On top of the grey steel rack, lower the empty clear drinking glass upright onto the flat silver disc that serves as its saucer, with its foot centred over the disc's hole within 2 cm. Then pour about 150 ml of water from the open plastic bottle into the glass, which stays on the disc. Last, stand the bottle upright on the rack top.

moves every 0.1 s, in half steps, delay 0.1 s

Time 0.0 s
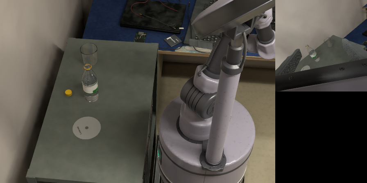C549 R552792573416527548554523581110e575707514

hold
R497506508499498497500
R495516520499496494500
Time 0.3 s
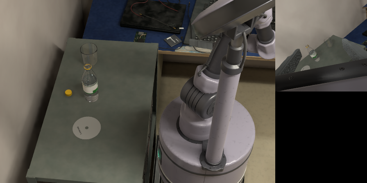C549 R552792573416527548554523581110e575707514

R490532539496494491500
R483546558494492487500
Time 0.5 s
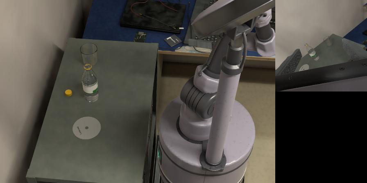C549 R551794576416529546552522582110e575708516

R474556576494490482500
R463564585497490479500
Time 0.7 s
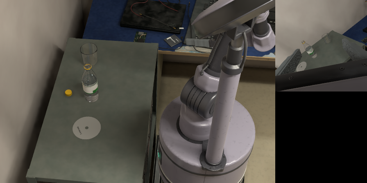C549 R549800584416534541550522584110e576710522

R453568591495492478500
R447568589495496478500
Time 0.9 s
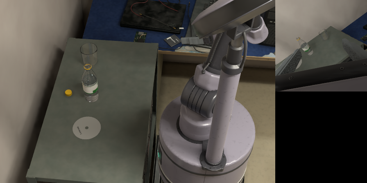C549 R544807593416541536547519586110e576713530

R437564586497498479500
R430562581498498480500
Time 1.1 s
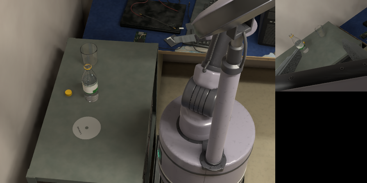C549 R538815603419548533546518587110e573716538

R424560577500498481500
R418558571500500481500
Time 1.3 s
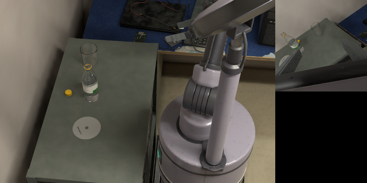C549 R530821612421554531545516588110e569720545

R412558565502502482500
R406556559501504484500
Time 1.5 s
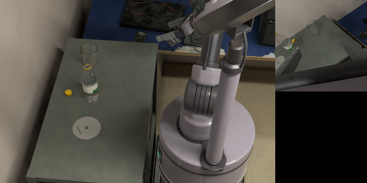C549 R521828620425559530545513588110e564723551

R402554552500504486500
R397552544501502487500
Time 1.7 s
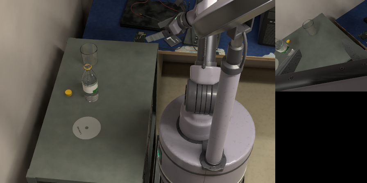C549 R510834626428563530546511588110e557727556

R393552535501502487500
R391552527501504487500
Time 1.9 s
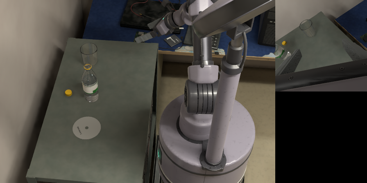C549 R496841631432567529547509588110e545733562

R390550518503506488500
R388548510503504488500
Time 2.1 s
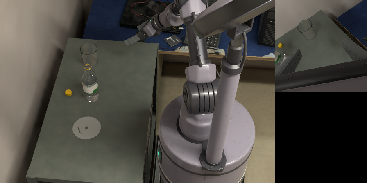C549 R487845633435570530548507588110e541735563

R387548500502504489500
R387548493502506489500
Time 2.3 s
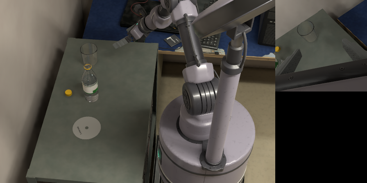C549 R474851634438572531549504587110e532739564

R397544488501506491500
R410538482501504491500
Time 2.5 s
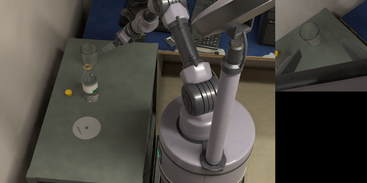C549 R462856633441574532550503586110e523743564

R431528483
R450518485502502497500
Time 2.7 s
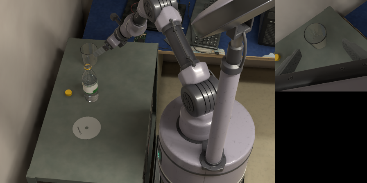C549 R453860631444576532551501586110e516747564

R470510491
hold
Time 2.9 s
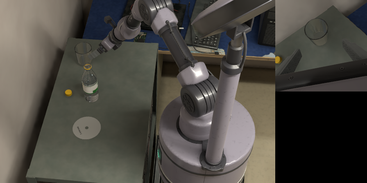C549 R449862629445577533552500585110e512749563

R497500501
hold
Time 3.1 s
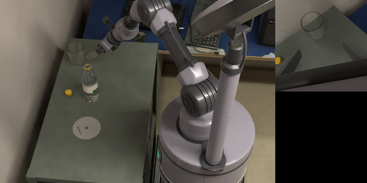C549 R448862629445577533552500585110e511749562

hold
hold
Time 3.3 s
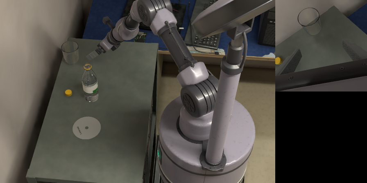C549 R448862629445577533552500585110e511749562

R490500505501496503500
R476502509502492508500
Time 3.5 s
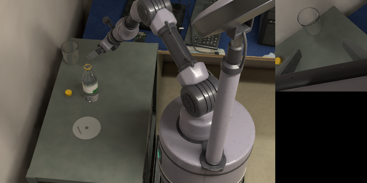C549 R447862629445576533552500586110e511749562

R458504514507488516500
R442502521510482522500
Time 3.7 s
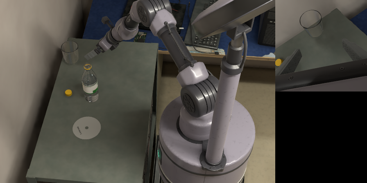C549 R444862631441574532549501587110e511751563

R440500524511480524500
R447496521513482525500
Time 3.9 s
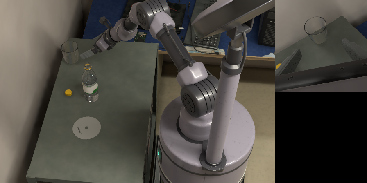C549 R437863633433568530542502591110e510756565

R460494515511486521500
R475494510508492514500
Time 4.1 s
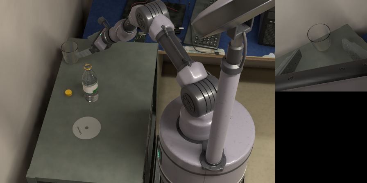C549 R432862635426561528536501593110e509762567

R488496504504496509500
hold
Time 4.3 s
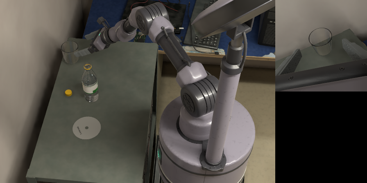C549 R430862636423557528534500594110e509766568

hold
R493508503502500501500
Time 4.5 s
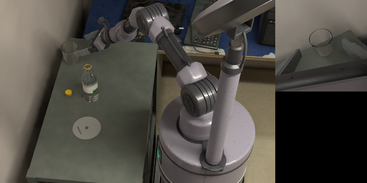C549 R430862636422556527533500594110e510766569

R482516506
R473528509
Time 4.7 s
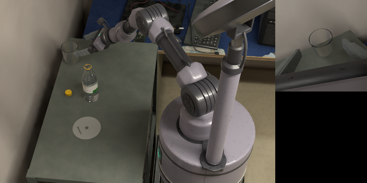C549 R429863636422556528533500594110e509767569

R464538513
R457542516
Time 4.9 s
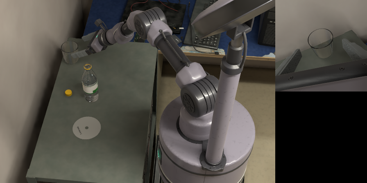C549 R425866637422556527533500594110e508772569

R454544516
R454542516
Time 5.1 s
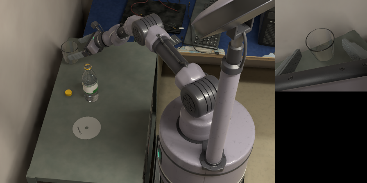C549 R420871639422556527533500594110e506779569

R457536516502502501463
R467526512
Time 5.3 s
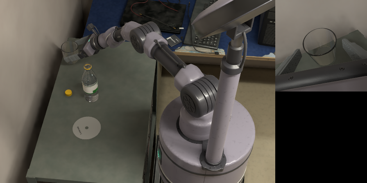C549 R415875641422556527533500594110e504788568

R476516509
R487508506
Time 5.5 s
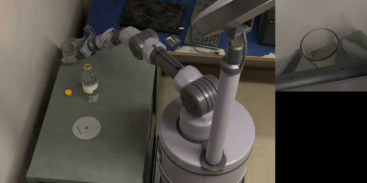C549 R412878642422556527533500594110e503796567

hold
hold
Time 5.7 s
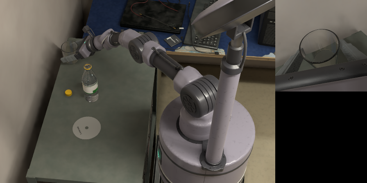C549 R411879642422556528533500594084e502800566

hold
hold
R500500500500500500495
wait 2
R504488500
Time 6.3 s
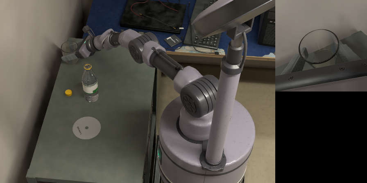C549 R411879642422556528534500594077e502800566

R510474499
R528460494500502500500
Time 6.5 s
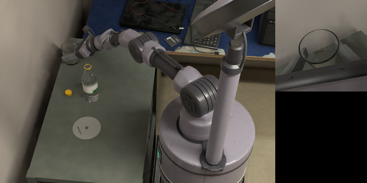C549 R411878643422556528534500594077e502798567

R551454487500504500500
R575454478500504500500
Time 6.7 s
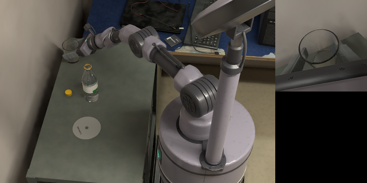C549 R414874642422555529535500594077e503790568

R590460469498504499500
R598468460498506499500
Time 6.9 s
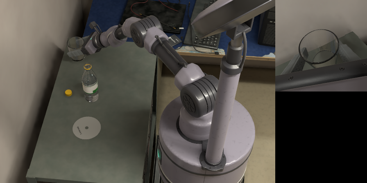C549 R422869640422555531537499593077e505778569

R600474454498506499500
R598480445498504499500
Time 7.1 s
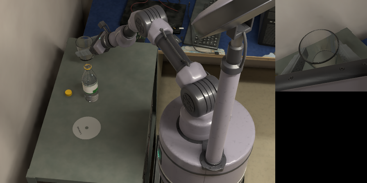C549 R433865636424555533539499592077e509767569

R595486439498504499500
R588488430
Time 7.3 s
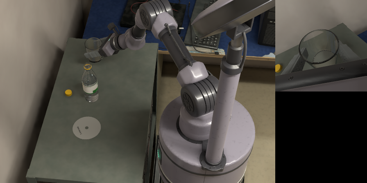C549 R444863630425556535542499591077e514758568

R579492419499500502500
R566494409499498502500
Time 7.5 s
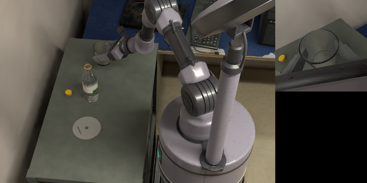C549 R454862623425556536543499590077e518752567

R552496401499494502500
R534500392497490501500
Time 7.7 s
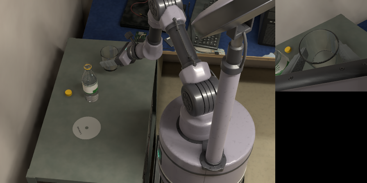C549 R461861613425555537543499590077e521747566

R517500386498486499500
R498502383500480500500
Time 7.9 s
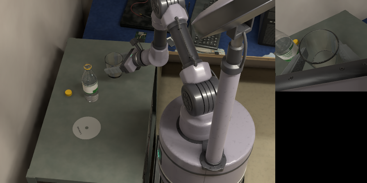C549 R466861601424556534541499591077e522745565

R481502382499476502500
R466504385499474502500
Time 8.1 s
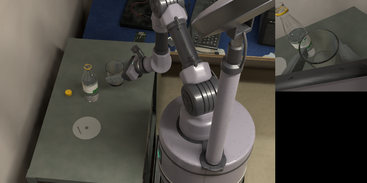C549 R466861589422556529535499594077e521744564

R453504386499470502500
R444504390497468501500
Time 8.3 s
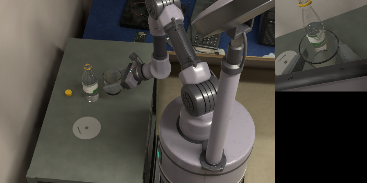C549 R463861576420556522526499597077e517744562

R437504393497468501500
R433506399499468502500
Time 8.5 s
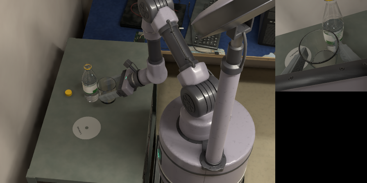C549 R457862564418556513515499599077e510744559

R431506407499470502500
R435506422499474502500
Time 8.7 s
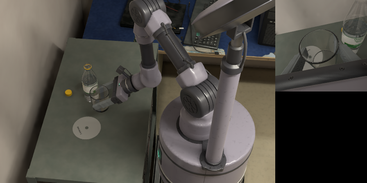C549 R449863554417556503504499600077e503745554

R446508438499478502500
R463510458499484502500
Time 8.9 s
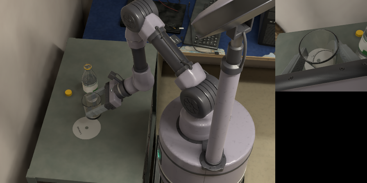C549 R442864545417556495494499600077e497746550

R475508475500490500500
R487504487
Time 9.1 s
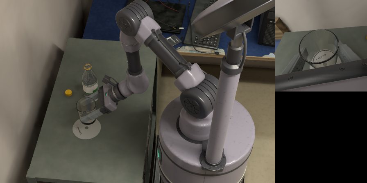C549 R437865540417555490487499599077e493748547

hold
hold
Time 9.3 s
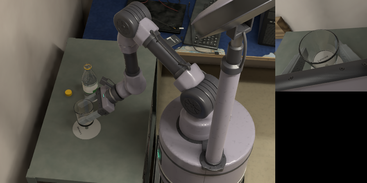C549 R436866539418556489486499599077e492748546

hold
R500512500
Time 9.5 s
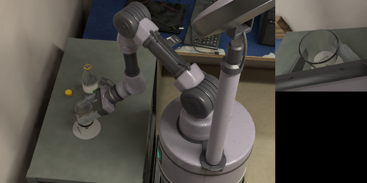C549 R436866539418556489486499599077e492748546

R501526498
R500536500
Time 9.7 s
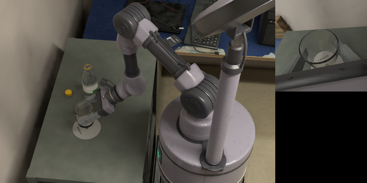C549 R436868538418556488486500599077e492749546

R500540500
R501536498
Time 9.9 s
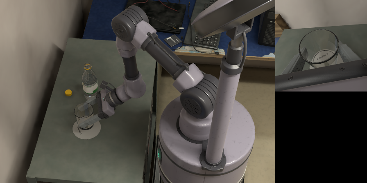C549 R436872538418556488486500599077e490753548

R503526499
R503518499
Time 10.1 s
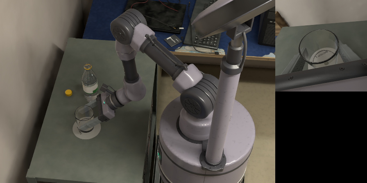C549 R436876538418555488486500599077e489758549

R500512500
R500506500
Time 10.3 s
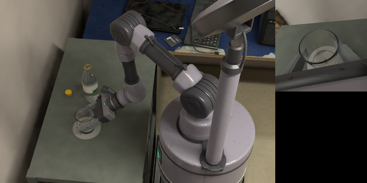C549 R436878538418556489486500599077e488760549

hold
hold
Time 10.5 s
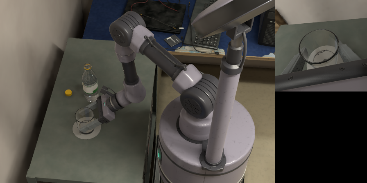C549 R436878538418556489486500599077e488761550

R500500500499500502533
hold
hold
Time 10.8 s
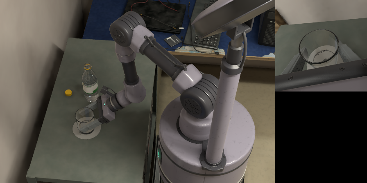C549 R436878538417555488486500599077e488761550

hold
hold
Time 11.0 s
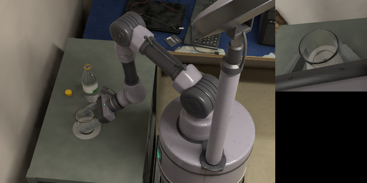C549 R436878538417555488486500599086e488762550

hold
hold
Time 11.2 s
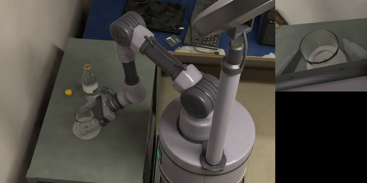C549 R436878538417555488486500599110e488761550

hold
R511494502
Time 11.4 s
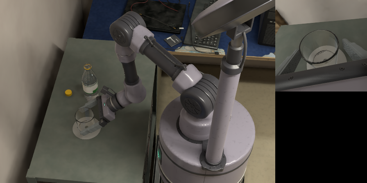C549 R436878538417555488486500599110e488761550

R525484506
R541472509
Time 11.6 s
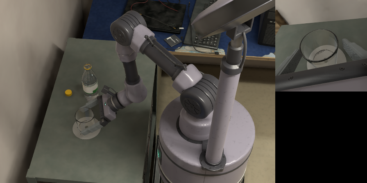C549 R437877539417555488486500599110e489761550

R555464511
R569452517500502500500
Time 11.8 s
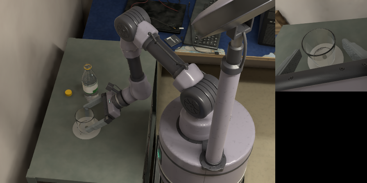C549 R443874540417555489486500599110e492758552

R576444529500504500500
R563450558499512502500
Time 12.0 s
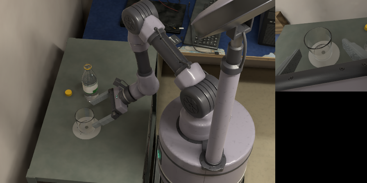C549 R451868542417555490488499599110e499753556

R540458586498520503500
R520468604500526504500
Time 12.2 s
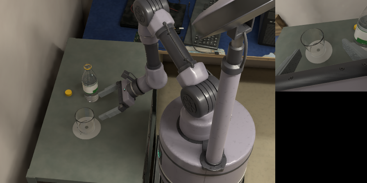C549 R458861552416554496496500600110e512746560

R508476609500528504500
R504478599500526504500
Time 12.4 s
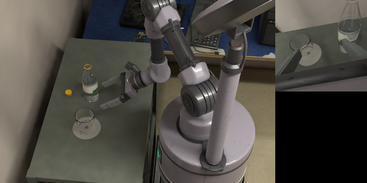C549 R459859564415553505506500600110e516744562

R505480583502522504500
R505486560502516504500
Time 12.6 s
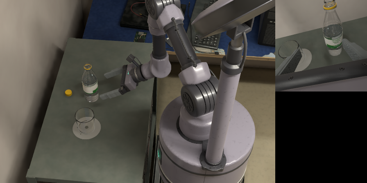C549 R459857571415552510512501599110e518743562

R503490540501512503500
R502494520
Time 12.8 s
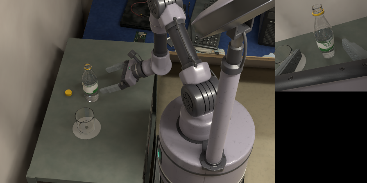C549 R460856577415550515517500599110e520742562

hold
hold
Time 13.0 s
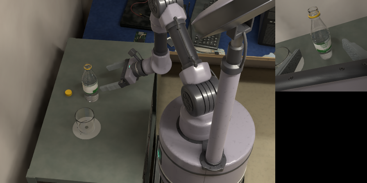C549 R460855578415550516519500598110e520742562

hold
R492506502
R479512503
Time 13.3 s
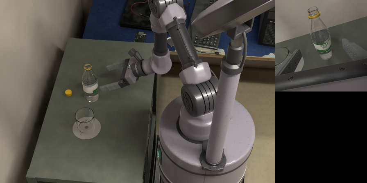C549 R460855578415550516519500598110e520742562

R465520507500502500500
R454528509
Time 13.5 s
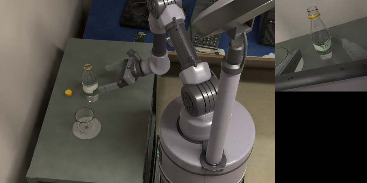C549 R458856579415550516519500598110e518743562

R448532512
R444534510
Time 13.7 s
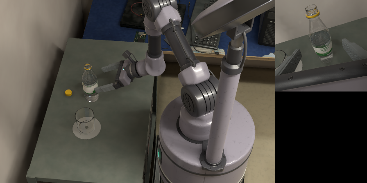C549 R453859580415550517519500598110e514746562

R447532509
R451530510501500498460
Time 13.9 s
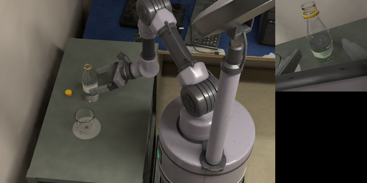C549 R445864581415550516519500598110e507752562

R462522507501500498460
R476514504500502500460
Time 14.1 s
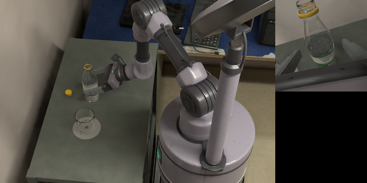C549 R441867582415550516519500598110e506754561

R489506503
R497502501502500501462
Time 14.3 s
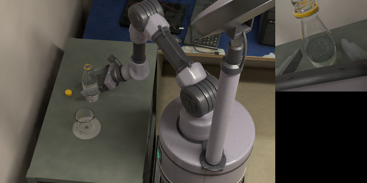C549 R438868583415550517520500598084e503756561

hold
hold
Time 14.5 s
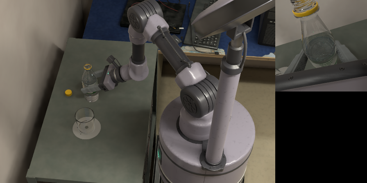C549 R438868583415550517519500598070e503756561

hold
hold
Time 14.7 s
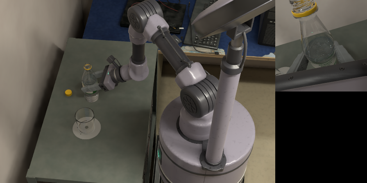C549 R438868583415550517519500598061e503756561

hold
R500488500498500499492
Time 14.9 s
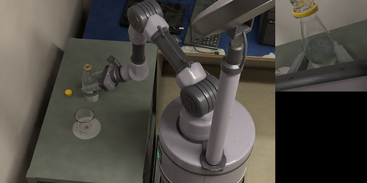C549 R438868583415550517519500598060e503756561

R498476499500500500500
R497462493504500500500
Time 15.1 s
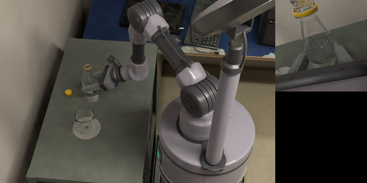C549 R438868583415550517519500598059e503755560

R496456488508498498500
R495468485517492496500
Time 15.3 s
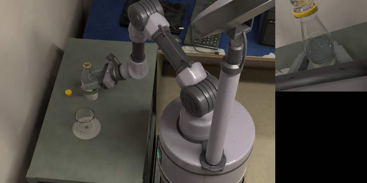C549 R437864582415550518519499598059e504752559

R495488485526488495504
R494500487530486493500
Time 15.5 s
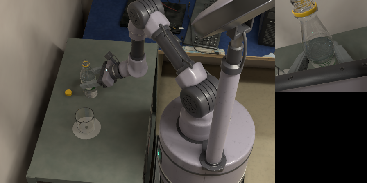C549 R437860581416551518517492598059e503748556

R494504487530484493500
R495508485530484493500
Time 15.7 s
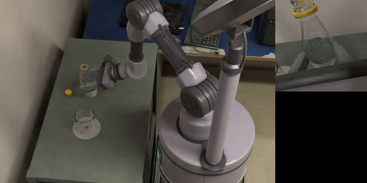C549 R436860579416550520511480597059e502748555

R497510489530484493500
R496510491530484493500
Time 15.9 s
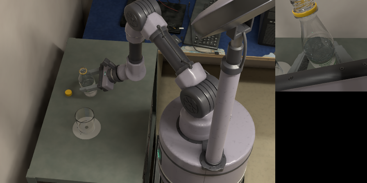C549 R436861578416550521505469595059e501748554

R497508489529484492500
R497508489529484492500
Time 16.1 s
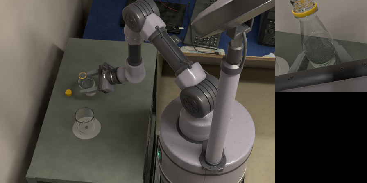C549 R435862577416550521498458591059e499750554

R498510492530484493500
R498512492531484491500
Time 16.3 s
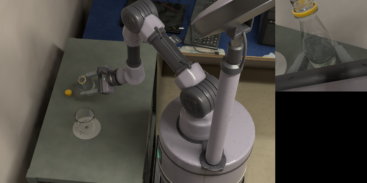C549 R435863575416550522491448585059e498750554

R499512490530484490500
R499510490529484492500
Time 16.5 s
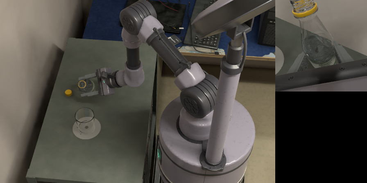C549 R435865575417550523484438577059e497752553

R500510493529484492500
R500512493526486493500
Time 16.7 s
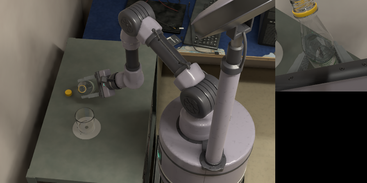C549 R434866574417550523477431569059e496753553

R500510493520490494500
R500504496514492497500
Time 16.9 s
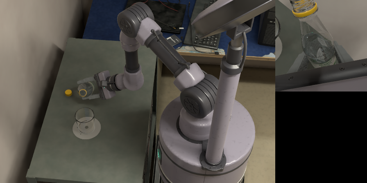C549 R434868573417550524472425560059e495754553

R502502497509494496500
R503502499506498499500
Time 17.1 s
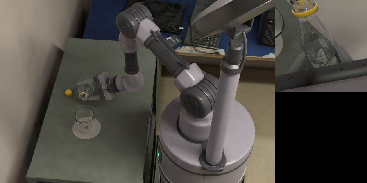C549 R434868572417550524469422555059e494755553

R500500500
hold
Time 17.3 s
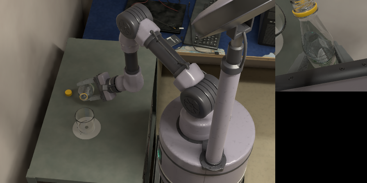C549 R434869572417550524468421553059e494755553

hold
R500500500508496498500
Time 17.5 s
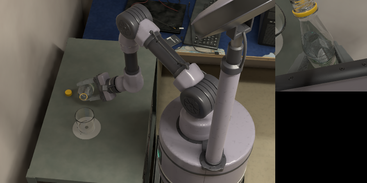C549 R434869572417550524468421553059e494755553

R497502498517490496500
R493504500519488496500
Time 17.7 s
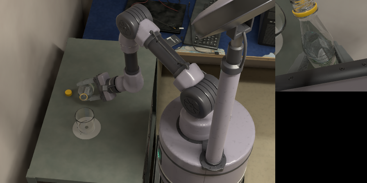C549 R434869572417550524467420550059e494756553

R492504502523486493500
R491500504526484493500
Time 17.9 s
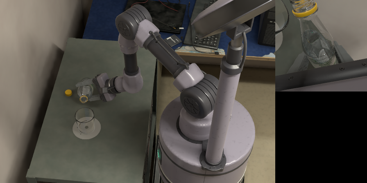C549 R433870572417550524463417543059e493756553

R488496504526484493500
R486490503526486493500
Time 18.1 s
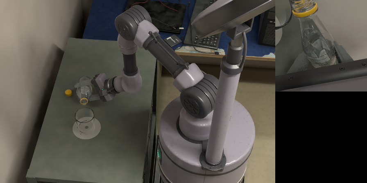C549 R432870573417550524458415532059e493757552

R486484503526486493500
R487482501526486493500
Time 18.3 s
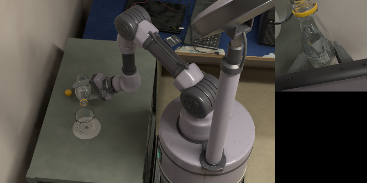C549 R431869573417550524454414521059e492756552

R488484500523486493500
R489484498520488494500
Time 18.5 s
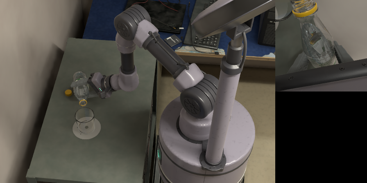C549 R429867573417550524451413510059e492755551

R489486498518490494500
R492488497514490497500
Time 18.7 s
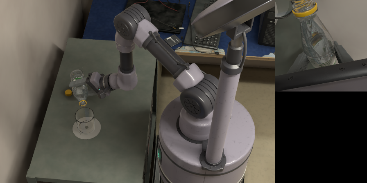C549 R428866573417550524449414501059e492753549

R493490496513492499500
R495490497511494497500
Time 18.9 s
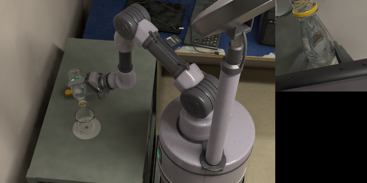C549 R427865573417550524447415494059e492752549

R497492498507496497500
R498494499504498498500
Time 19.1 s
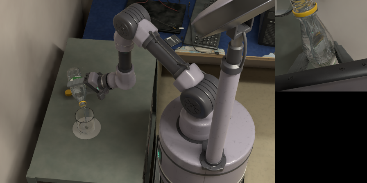C549 R426864573417550524447416489059e492751548

R500496500503498499500
R500498500
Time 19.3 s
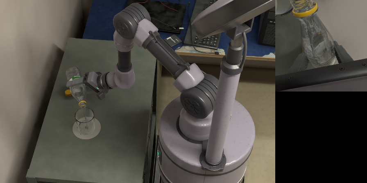C549 R426863573417550524446417487059e492751548

R498498499503500499500
R498498499504498500500
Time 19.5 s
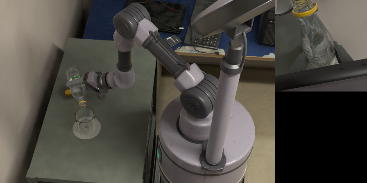C549 R426863573417550524446417487059e492751548

R498496499
R500496500503498499500
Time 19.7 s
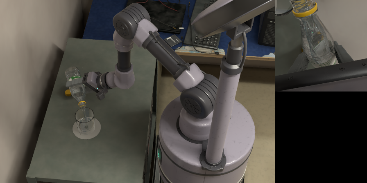C549 R425863572417550524446417485059e492751547

hold
R500498500503500499500
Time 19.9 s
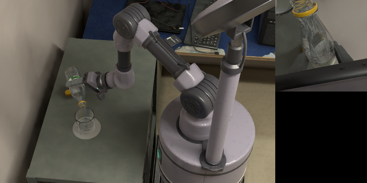C549 R425863572417550524446417484059e492750547

R498496499503500499500
R498496499503498499500
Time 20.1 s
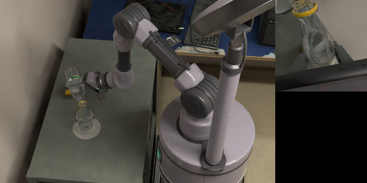C549 R425863572417550524446418483059e492750547

hold
R500498500503498499500
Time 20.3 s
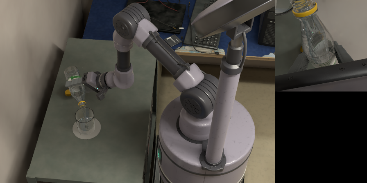C549 R425862572417550524446418482059e492750547

hold
R498496499503498499500
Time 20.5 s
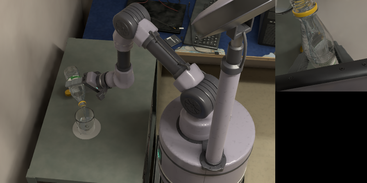C549 R425862572417550524445418481059e492750547

hold
R498496499503498499500
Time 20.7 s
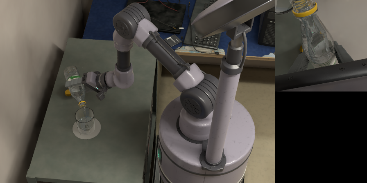C549 R425862572417550524445419480059e492750547

hold
R499496497503500499500
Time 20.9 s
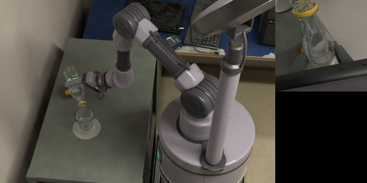C549 R425862572417550524445419479059e492750547

R499496497504498500500
hold
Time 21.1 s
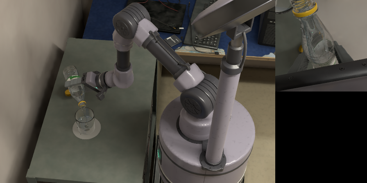C549 R424862572417550524445419478059e492749546

R498498499503498499500
hold
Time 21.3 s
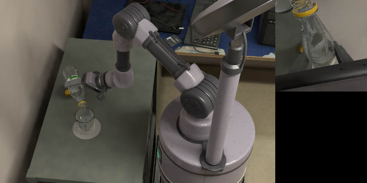C549 R424862572417550524445420476059e492750546

R498496499503498499500
R498496499503498499500
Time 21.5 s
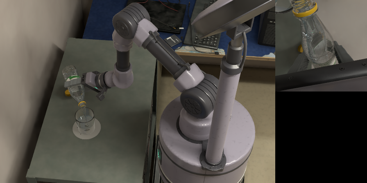C549 R424861572417550524445420476059e491749546

hold
R503502502494504501500
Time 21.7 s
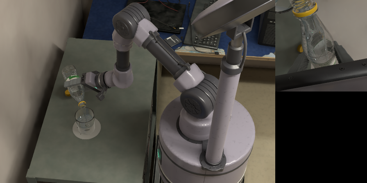C549 R424861572417550524445420474059e492749546

R510508504488508504500
R513512506482512506500
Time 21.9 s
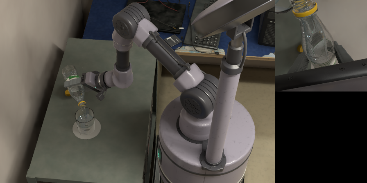C549 R424861572417550524445420476059e492749546

R513514506480512506500
R513516506480512506500
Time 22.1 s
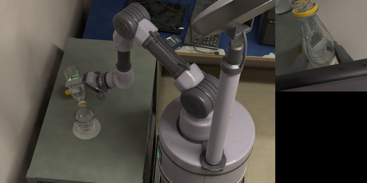C549 R425863572417550524446417484059e492750547

R511514505482512506500
R506508501489506503500
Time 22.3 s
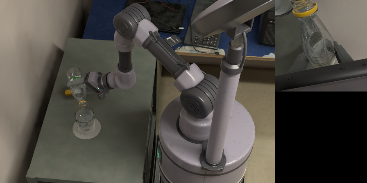C549 R427865573417550524447415493059e492752549

R503502499497502501500
hold
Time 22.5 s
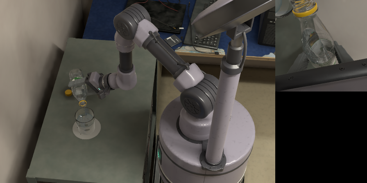C549 R427866573417550524448414499059e492753549

hold
hold
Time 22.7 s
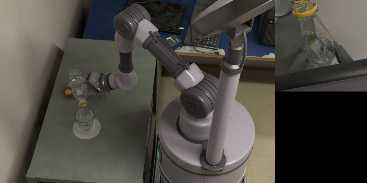C549 R428866573417550524448414499059e492753549

R504504500492504502500
R509510501482510506500
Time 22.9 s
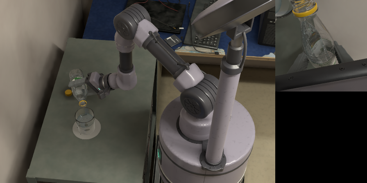C549 R428866573417550524448414499059e492753549

R516516501473516509500
R520520498465522511500
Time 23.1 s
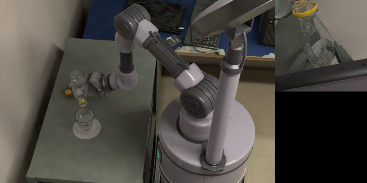C549 R428867573417550524450414507059e492754550

R522514495459526512500
R523502493457526513500
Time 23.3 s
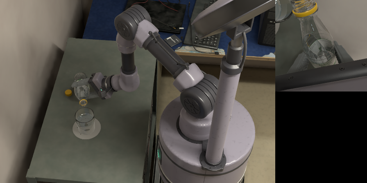C549 R431869573417550524455414522059e493756552

R521488497455526515500
R519480500455528515500
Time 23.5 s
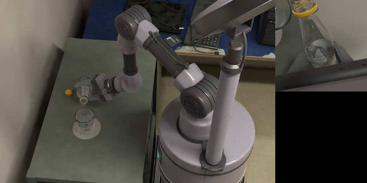C549 R433870572417550524462417541059e493756553

R517476499457528513500
R513474499457526513500
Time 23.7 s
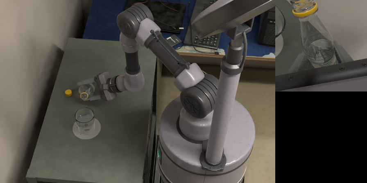C549 R436867572417550524474427563059e496753553

R510474499455526515500
R510474499455528515500
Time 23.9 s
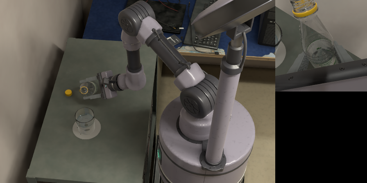C549 R437865572417550524482435574059e496751553

R507480497457528513500
R507488497457528513500
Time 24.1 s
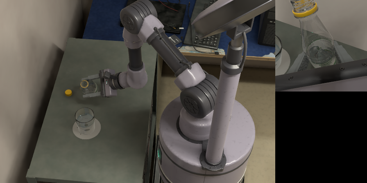C549 R438862572417550524494448585059e498749552

R505498508455528515500
R503506518455526515500
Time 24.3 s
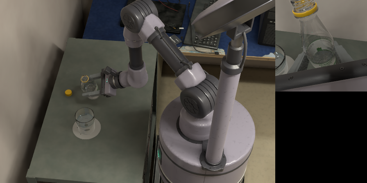C549 R439861571417550524506464593059e498747552

R501514517460524511500
R503520511469520509500
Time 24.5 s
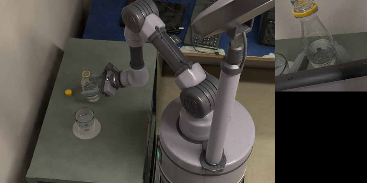C549 R439861573416549524517481597059e499748553

R501522506480514506500
R501522503
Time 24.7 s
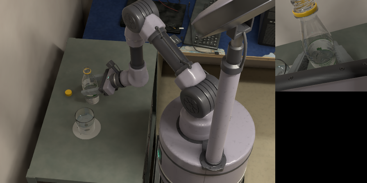C549 R439864574417550524525495597059e499751554

R500520500497502501500
R500516500
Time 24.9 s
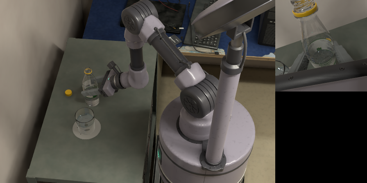C549 R439866575417550524527499596059e498753555

hold
hold
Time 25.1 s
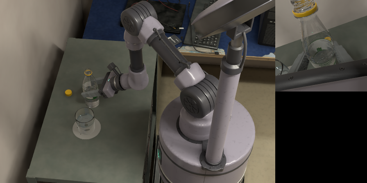C549 R439868575417550524528499596059e498755556

R501500498500500500540
R501502498500500500540
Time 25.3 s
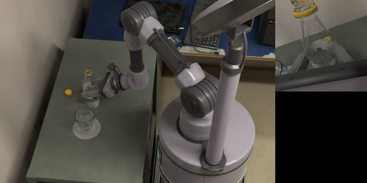C549 R439868575417550524528499596059e498755556

R500500500500500500540
R500502500500500500540
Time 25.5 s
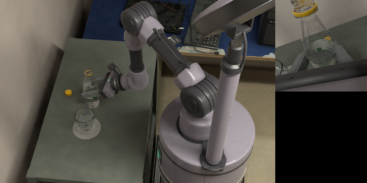C549 R439868575417550524528499596059e498755556

R500500500500500500529
hold
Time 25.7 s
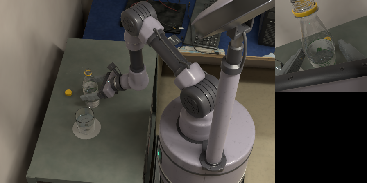C549 R439868575417550524528499596099e498755556

hold
hold
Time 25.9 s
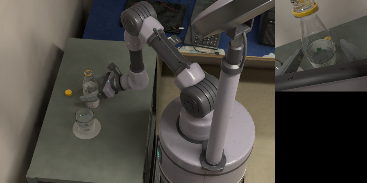C549 R439868575417550524528499596109e498755556

hold
R509494496
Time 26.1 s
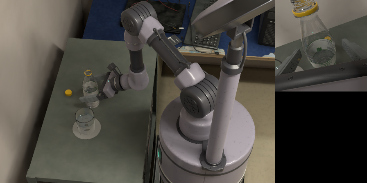C549 R439868575417550524528499596110e498755556

R520488494
R540476489
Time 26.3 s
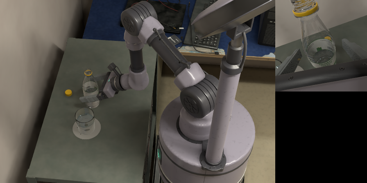C549 R441868574417550524528500596110e499754556

R557466484
R565460482
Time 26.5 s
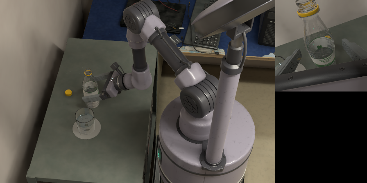C549 R444865573417550525528499596110e501752557

R565460482
R552470485
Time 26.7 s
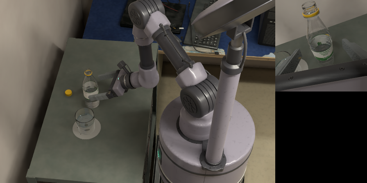C549 R451861571417550525528499596110e506748558

R535480489
R518488494
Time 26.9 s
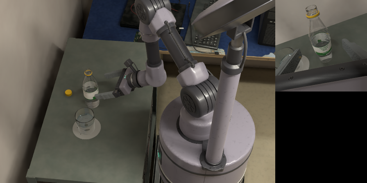C549 R457857569417550525528499596110e510744559

R506496499
hold
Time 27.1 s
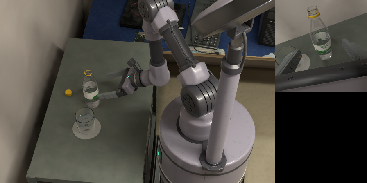C549 R460856569417550525528499596110e512743559

hold
hold
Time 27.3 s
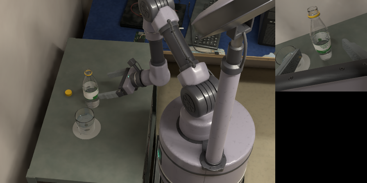C549 R460856569417550524528499596110e512743559

hold
hold
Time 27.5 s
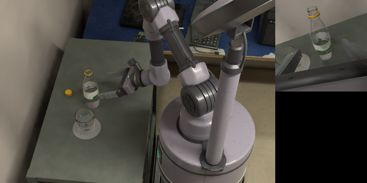C549 R460856569417550524528499596110e512743559

hold
hold
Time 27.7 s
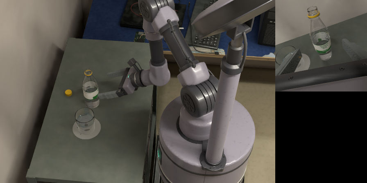C549 R460856569417550524528499596110e512743559

hold
hold
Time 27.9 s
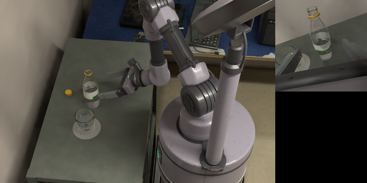C549 R460856569417550524528499596110e512743559

hold
hold
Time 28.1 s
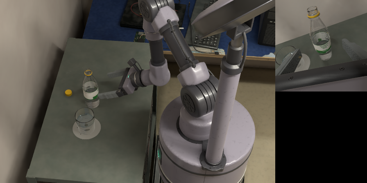C549 R460856569417550524528499596110e512743559

hold
hold
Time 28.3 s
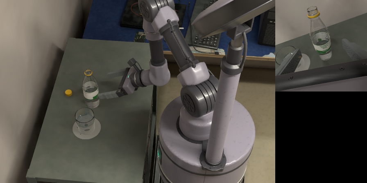C549 R460856569417550524528499596110e512743559

hold
hold
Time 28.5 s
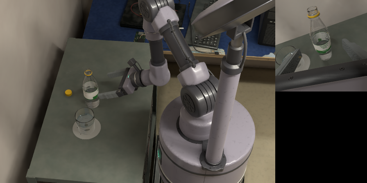C549 R460856569417550524528499596110e512743559

done
